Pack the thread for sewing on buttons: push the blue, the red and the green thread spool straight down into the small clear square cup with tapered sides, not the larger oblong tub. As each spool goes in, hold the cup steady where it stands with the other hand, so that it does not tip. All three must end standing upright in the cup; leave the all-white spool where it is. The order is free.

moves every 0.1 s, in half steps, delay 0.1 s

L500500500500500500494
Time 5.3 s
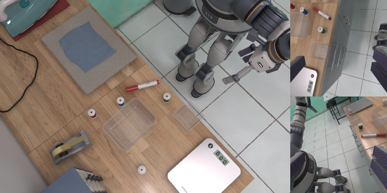C571 R486685413559551437419538455120e476684506 L564696338451587508559527576120e639694327

R502504490498500501500 L496504500500496500500
R506512475497498503495 L486508498503490501479
R511526451494496507500 L470514496505480502500
R516538427491494509494 L456520495508470503467
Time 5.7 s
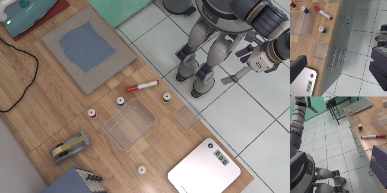C571 R487687409559551437419536453115e475684504 L561698337450586506554526580099e639694327

R520548408487492510500 L447526493508460503500
R522554398488492512496 L439532492509456505479
R523558395486492513500 L437532491510452507500
R523560394486494513500e479508424 L438534493510452507477
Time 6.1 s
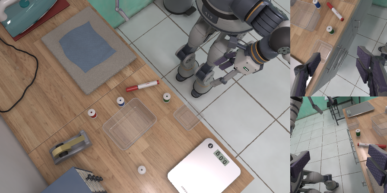C571 R492697390559551437420526446107e472682491 L550703336448585497529521593066e634693325

R521562394484494514500 L438532493509452505500
R523564394484494514500 L436534494511452504493
R522566398484494514500 L438536493511452506500
R521568401484494514500 L439536492510454507500
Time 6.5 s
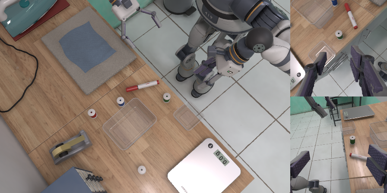C571 R496709370558550436422513439107e469684474 L538710335449585486498515599048e626689324

R519570406484494514500 L439538492510452507500
R517568416486494513500 L439538492510452507500
R514560434491496509500 L442540493510452507500
R509546452494500505500e501532458 L443542495510452507500e433492497
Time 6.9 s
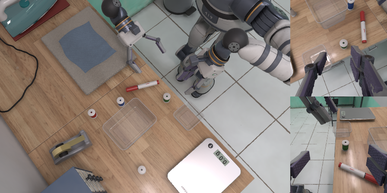C571 R500722354558549435425502434107e469690459 L526717333452584475466508594048e615685323

R503528472 L447542493509456505500
L450542496509458505500
L458538495506466504500
L468532497504476505500
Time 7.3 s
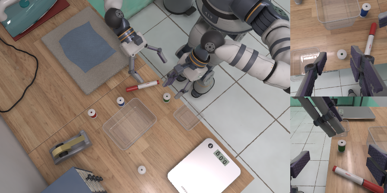C571 R500726350557548434424501435107e469693456 L517725332458585468442502581048e602684323

L479522496503486503500
L490510498
L497502499
hold
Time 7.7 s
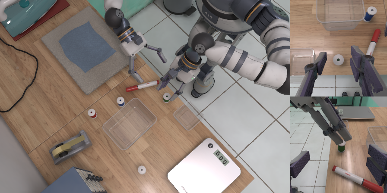C571 R500726350557548433424501435107e469693456 L514728332459585467437500577048e599685323

hold
L500514500
L500526500
L500536500
L500536500
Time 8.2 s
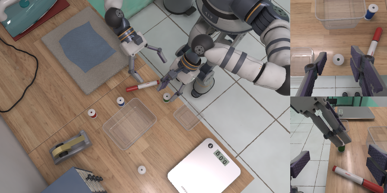C571 R500726350557548434424501435107e469693456 L514732332459585467437500577048e599686323

L500532500
L502526499500500500475
L502516499
hold
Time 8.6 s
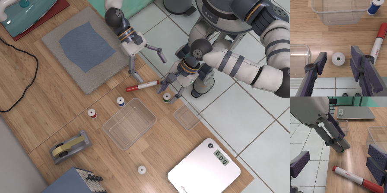C571 R500726350557548434424501435107e469693456 L514737331459585467437500577048e599688322

L500502500
hold
hold
hold
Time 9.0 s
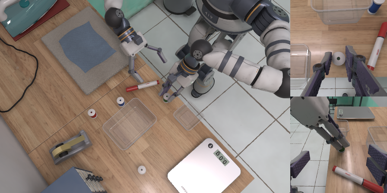C571 R500726350557548434424501435107e469693456 L514738331459585467437500577027e599688322

hold
L500500500500500500495
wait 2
R511502486 L500482500500498500500
R526502471 L502464499500496500500
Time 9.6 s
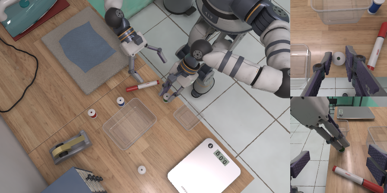C571 R501726350557548433424501435107e469693455 L514737331459585466436500577027e599688322

R546504447 L513448490500486500500
R560506429 L528446479500474500500
R572510415499500503500 L545450464500464500500
R576510411e548504411 L560462453500460500500
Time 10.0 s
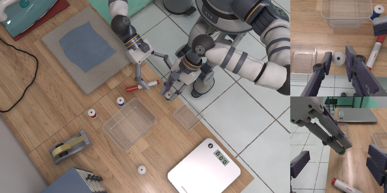C571 R511727337557549434424501435107e475692442 L519727328464585461426499567027e602684323

R574512415e550514416 L569476447499458498500
R568516421 L572488446499458498500
R552514440 L569494449499462498500
R536514458 L563502454499466498500e535514495
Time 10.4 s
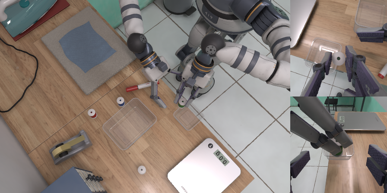C571 R523729324557549434425500434107e484695427 L530724319474585454412499548027e610683323

R517508479 L550504465499474498500e524516496
L536506473499482498500
R499500498 L519504485
L508502494500496500500
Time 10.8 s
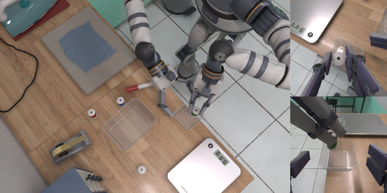C571 R527731320557549434424500435107e486696425 L540724313482585450406500534027e614686322

hold
hold
hold
R510504493
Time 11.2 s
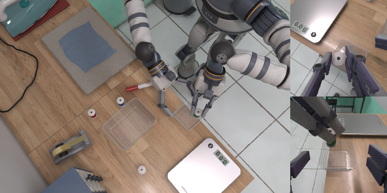C571 R527731320557549434424500435107e486696425 L540724312482585450406500533027e614686322

R521510484
R531526475500498500500
R531538475
R521546484
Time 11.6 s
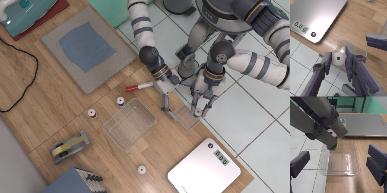C571 R531735316557549434425500434107e490699420 L540725312482585450406500533027e614686322

R508544494
R500536500
R498526501500500500476
R500516500
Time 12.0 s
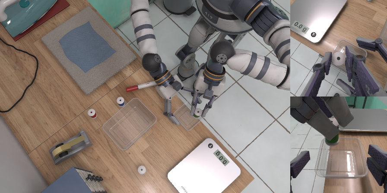C571 R532742315557549434425500434107e491703419 L540724312482585450406500533027e614686323

R500508500
R500504500
R500502500
hold
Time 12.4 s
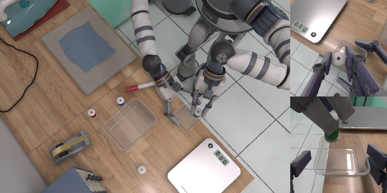C571 R532743315557549434425500434087e491704419 L540724312482585450406500533027e614686322

hold
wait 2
L503512503
L506528504
L506542504
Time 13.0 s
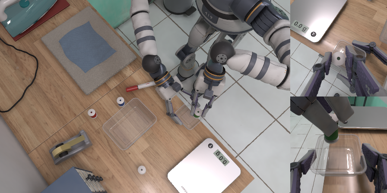C571 R532743315557549434425500434087e491704419 L540727313482585450406500533027e615687322

L503548503
L501542502
L500532500
L500524500
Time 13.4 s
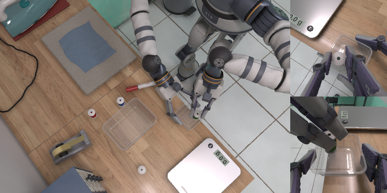C571 R532743315557549434425500434087e491704419 L541735313482585450406500533027e615690321

L500518500
L500512500
hold
hold
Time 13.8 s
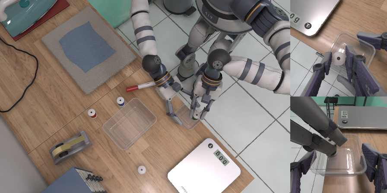C571 R532743315557549434425500434087e491704419 L541737313482585450406500533027e615691321

L500502500500500500510
L500502500500500500506
hold
hold
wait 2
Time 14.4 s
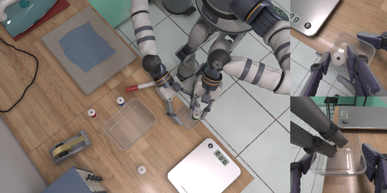C571 R532743315557549434425500434087e491704419 L541737313482585450406500533033e615691321

L500498500
L500484500
L500468496500502500500
L493450475498508501503
L482442451497514503505
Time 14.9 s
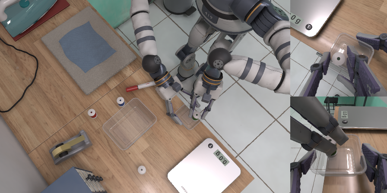C571 R532743315557549434425500434087e491704419 L541733313481585450406500534033e616689322

L457442434494522507500
L433448429493528508508
L409458438491532509500
L395466451491534509503
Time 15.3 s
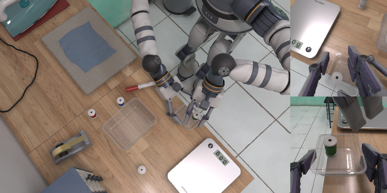C571 R532743315557549434425500434087e491704419 L532723300471583451412498548041e613687322

L386476465490534511500
L380482477490532511503
L376490487490532511500
L374494497490532511500
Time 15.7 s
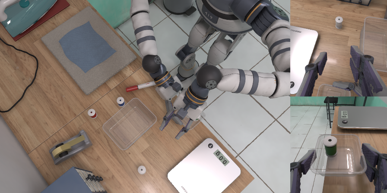C571 R532743315557549434425500434087e491704419 L510718294457579455425496565047e599686323

L375500505490534511500
L374502512490534513500
L377508520492534512500
L379512528492532512500
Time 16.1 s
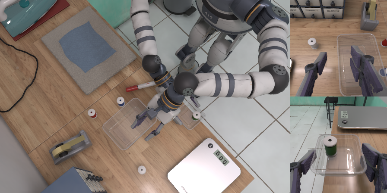C571 R532743315557549434425500434087e491704419 L486718295444574462441496580047e582688326

L380516536490532511500
L385520542490532511500
L387524551490534511500
L394528556491532510500
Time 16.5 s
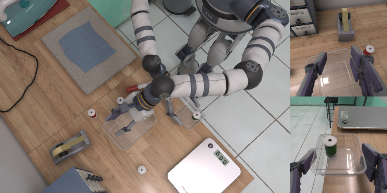C571 R532743315557549434425500434087e491704419 L461722303431568474462498593047e566694333

L407530561493528510500
L424530560495522509500
L446524550494514507500
L464518538495508504500
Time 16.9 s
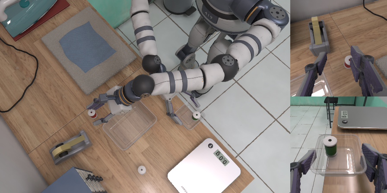C571 R532743315557549434425500434087e491704419 L448727312425564482476499597047e554700342

L482510519499504503500
L493506508
L498502501
hold
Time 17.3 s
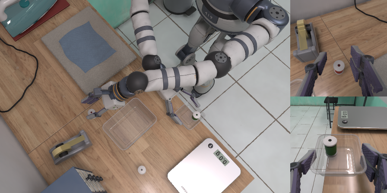C571 R532743315557549434425500434087e491704419 L444729316424563484479500598047e552701344

hold
hold
L500500500e503492501
Le501482502
hold
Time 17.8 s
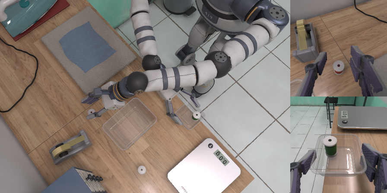C571 R532743315557549434425500434087e491704419 L444729316424563483478500598047e553699344

Le501478506
L500504500
L502514499
L501530502
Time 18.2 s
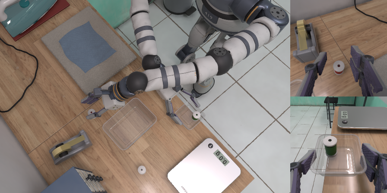C571 R532743315557549434425500434087e491704419 L444730316424563483478500598047e553697344

L503536501
L502536499
L502530499
L500522500500500500475
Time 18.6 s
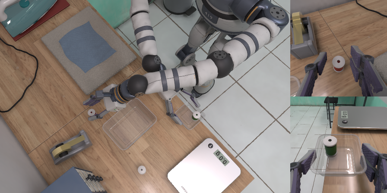C571 R532743315557549434425500434087e491704419 L444736316424563483478500598047e553699343

L501512502
hold
L500502500
hold
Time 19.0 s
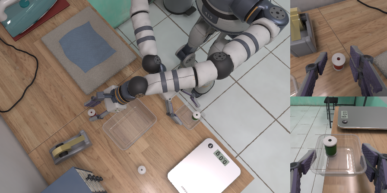C571 R532743315557549434425500434087e491704419 L445738316424563483478500598027e554700342

hold
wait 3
L500486500
L502468499500498500500
L506438499500496500500
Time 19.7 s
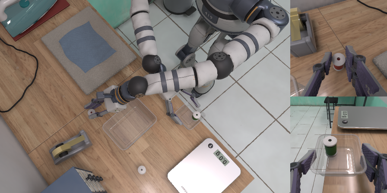C571 R532743315557549434425500434087e491704419 L444737316424563483478500598027e554699343

L515420500500494500500
L533408496500492500500e532430492
L553408496500492500500
L576416493500490500500
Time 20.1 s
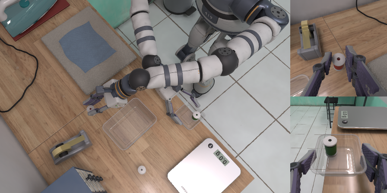C571 R532743315558549434425500434087e491704419 L449721316425562479474500597027e560687341

L589428493501490497500
L600446493501490497500
L606460492501492497500
L612472491501490497500
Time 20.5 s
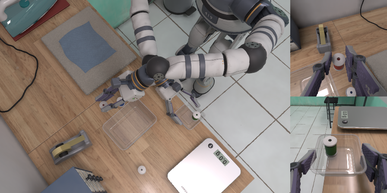C571 R532743315558549434425500434087e491704419 L466708314426562474468501595027e578673336

L614482491503490497500
L616492490503490497500
L617502492503490497500e609506473
L615512492501490497500e605534464
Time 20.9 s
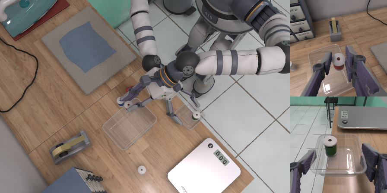C571 R532743315557549434425500434087e491704419 L487705313428562470462500592027e599669332

L614518491501490497500e602560459
L613528489501490497500e597574463
L610536490501490497500e593578472
L607546489501490497500e591576483
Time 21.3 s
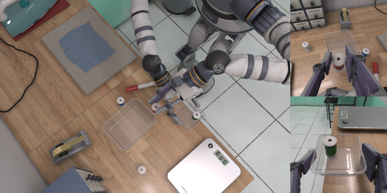C571 R532743315557549434425500434087e491704419 L509708311430562465456500590027e619682325

L601552490502490499500e588570496
L588562491501490497500e578564502
L572558494501492497500e564558506
L550548495
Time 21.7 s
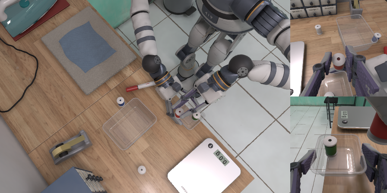C571 R532743315557549434425500434087e491704419 L529719310432562460450500586027e634695325

L531534497
L515520500
hold
hold
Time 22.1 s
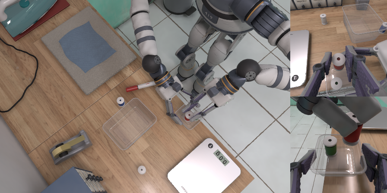C571 R532743315557549434425500434087e491704419 L533724309433563460449500586027e638699326

hold
L502516499
L504532498
L504546498
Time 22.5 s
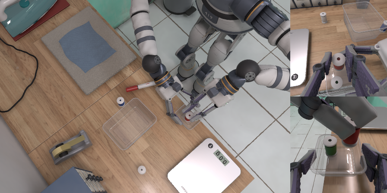C571 R532743315557549434425500434087e491704419 L534727309433563460449500586027e639700326

L502550499
L500544500
L500532500
L501524502
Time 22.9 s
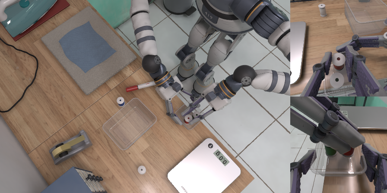C571 R532743315557549434425500434087e491704419 L534735309433563460449500586027e639702326

L500520500
hold
L500506500
hold
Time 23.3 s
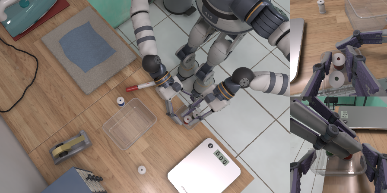C571 R532743315557549434425500434087e491704419 L534737309433563460449500586027e640703326

hold
R500500500500500500521 L500504500502500499510
L500504500502500499506
hold
L500502500
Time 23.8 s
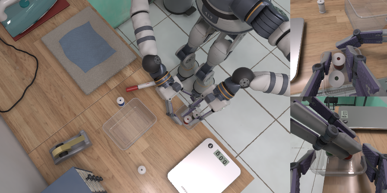C571 R532743315557549434425500434105e491704419 L534738309433563460449500586037e640703326

hold
hold
L500496500
L500482500
L500468500500502500519
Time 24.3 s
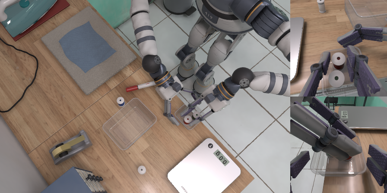C571 R532743315557549434425500434108e491704419 L534737309433563461449500586033e640703326

L501462497499512498500
L503468497499524498534
L505480496498536496500
L506488495498542496532
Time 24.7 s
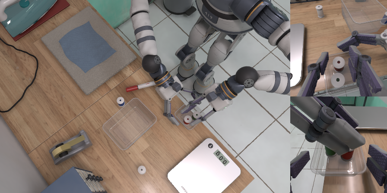C571 R532743315557549434425500434108e491704419 L534731309430564467458501591062e642703327

L508494494500546496500
L508496494500546496519
L508498494498546496500
R498498501 L508498494498546496515
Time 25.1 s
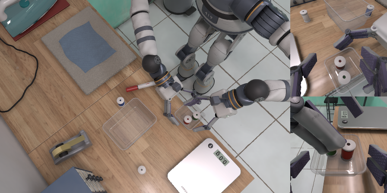C571 R532743315557549434425500434108e491704419 L536730308426566489487502599097e643705327

R493486508 L508500494498546496500
R485468515500500500493 L509500496500546496500
R474442525502502499500 L509500496500546496500
R461424531503506501471 L509500496500546496500
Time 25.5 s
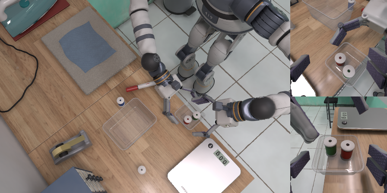C571 R530738318557549434424500435108e488699422 L538730307428568515522502598108e640702326

R439422530506512504500 L508502494498546496500
R415430525509518505460e483440540 L508502494498546496500
R393448519513522505476e489454534 L510502493498546496500
R383466517514522507486e491470528 L510504493498544496500
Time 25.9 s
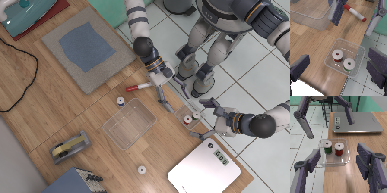C571 R518725322550553431419500442057e485688430 L540730306436569533547501588108e631699323

R378480515514522507500 L510506493498542495500
R376494516512524508500 L509508496498536495500
R376506516512524508500 L507506497498528496500
R376514516512524508500 L505504498499520498500
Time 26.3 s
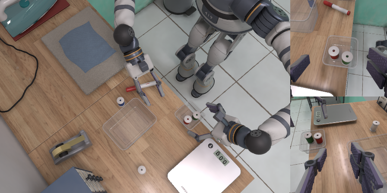C571 R492722326535561429410501456048e483685433 L542731304450571549570501571108e621697321

R384522515512522508500 L503502497499510498500
R396528512511520506500 L501502497
R423528510509516505500 L500502500499500498500
R448524506
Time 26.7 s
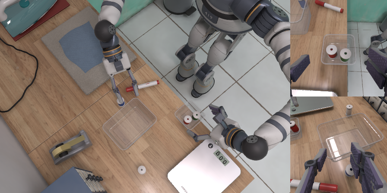C571 R473726328525567430406501467048e483688432 L542731304452572551573500568108e619696320

R475516502
R489508500501502502500
hold
R500500500
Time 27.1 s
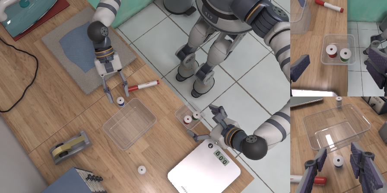C571 R469729329522568430405500470048e483690431 L542731304453572551573500568108e619696320

hold
R500506500 L495502504
R500518500 L487506515500502500500
R500532500 L478518523500504500500
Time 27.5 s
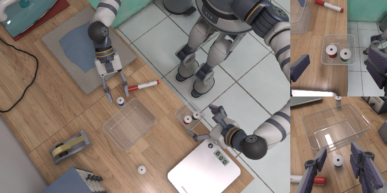C571 R469731329522568430405500470048e483690431 L541732306453572551574500567108e619696320

R502538499 L474532529500506500500
R503536501 L478542523
R501528502 L489544514500504500500
R498518501 L497540503
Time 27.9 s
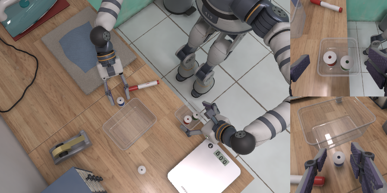C571 R469736329522568430405500470048e481692432 L537739310455572552576500565108e617698320

R500510500 L500532500
R500504500500500500475 L502522499500498500476
R500502500 L502512499
R500502500
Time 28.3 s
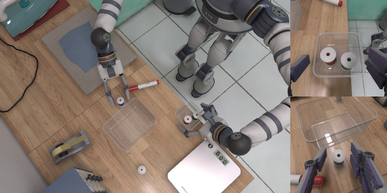C571 R469738329522568430405500470048e481693432 L537743310454572552576500565107e618700319

hold
hold
L500500500
hold
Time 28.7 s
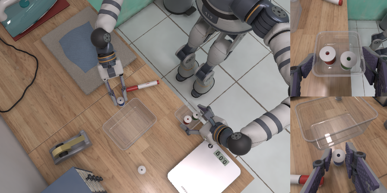C571 R469738329522568430405500470027e481693432 L537743310454572552576500565086e618700319

hold
R500500500500500500495
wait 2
R501484502
R506466508500498500500e496486511
R525450522500492500500
R552446534500486500500
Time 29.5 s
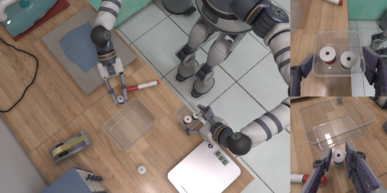C571 R471733330523568431405500469027e480690434 L537743310454572552576500565087e618700319

R581450529500482500500
R607460518502480499500
R618474500501480497500
R620482490501478497500
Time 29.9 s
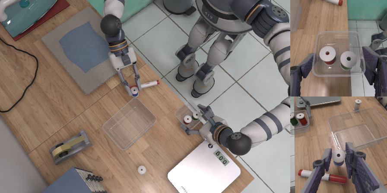C571 R489725334530568434409499458027e482680439 L537743310455572553576500565086e618700319

R620488479499478498500
R619492473500478500500e532496464
R620496464500480500500
R615498458500480500500
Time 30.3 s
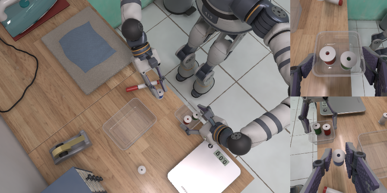C571 R514723328541569440417500444027e488679432 L537743310454572552576500565087e618700319

R599500451499482498500
R585504449499484498500
R561506455499490498500
R541504464498494501500
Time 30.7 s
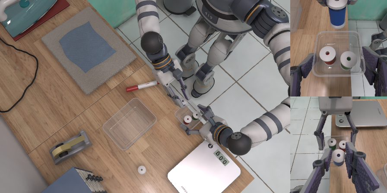C571 R529724320546569444423501437027e499683420 L537743310455572552576500565086e618700319

R520502480
hold
hold
hold
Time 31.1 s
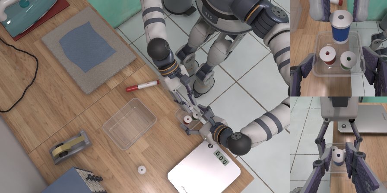C571 R531724318547568444423500436027e502684417 L537743310454572552576500566086e618700319

hold
R501514502
R502530504
R502546504
R501550502
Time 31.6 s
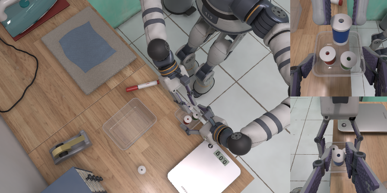C571 R531727318547568444423500436027e500685418 L537743310454572552576500566086e618700319

R501544502
R500534500e490522498
R500524500e491518500
R498520501e493514499
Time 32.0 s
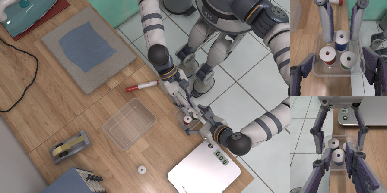C571 R532735318547568444423500436027e499689417 L537743310454572552576500565086e618700319

Re497504499
R500502500
hold
hold
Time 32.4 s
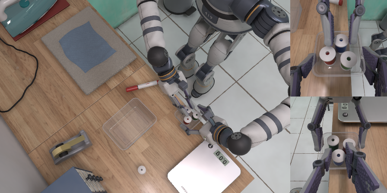C571 R531737318547568444423500436027e498689417 L537743310454572552576500566087e618700319

hold
R500500500500500500510 L500500500500500500521
R500500500500500500506
hold
hold
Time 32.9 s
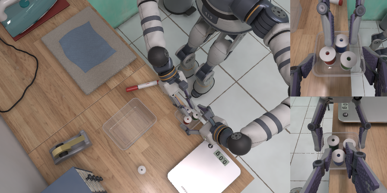C571 R531737318547568444423500436034e498689417 L537743310454572552576500566088e618700319

hold
hold
R500494500 L503492497
R500480500 L509476490
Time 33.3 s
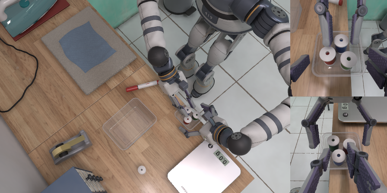C571 R531737318547569444423500436033e498689417 L537743309455572552576500566108e618700319

R497460503500500500506 L519454478
R491440510 L532434464
R478432525500500500521 L542426451
R462434543 L547428444
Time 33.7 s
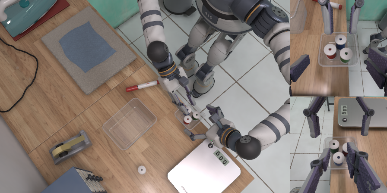C571 R530727320546568444423500436033e498683420 L543732303454572552575500566108e618697320

R453446556499500498527 L543440450
R452454559 L535456460
R461468550e463482545 L520474476
R470478535e473492534 L510488489
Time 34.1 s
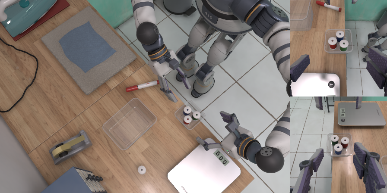C571 R520717332546568443423499437060e490677431 L550722295454572552575500566108e613694320

R481486522
R491496510 L500502500
hold
R500500500
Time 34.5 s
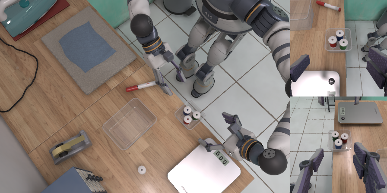C571 R519716334547568443423500436060e488676434 L550722295454572552576500566108e613694320

hold
hold
hold
hold
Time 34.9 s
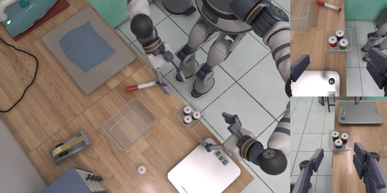C571 R519716334547568443423500436060e488676434 L550722295454572552576500566108e613694320

hold
hold
hold
hold
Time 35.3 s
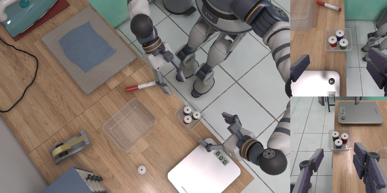C571 R519716333547568443423500436060e488676434 L550722295454572552576500566108e613694320

done
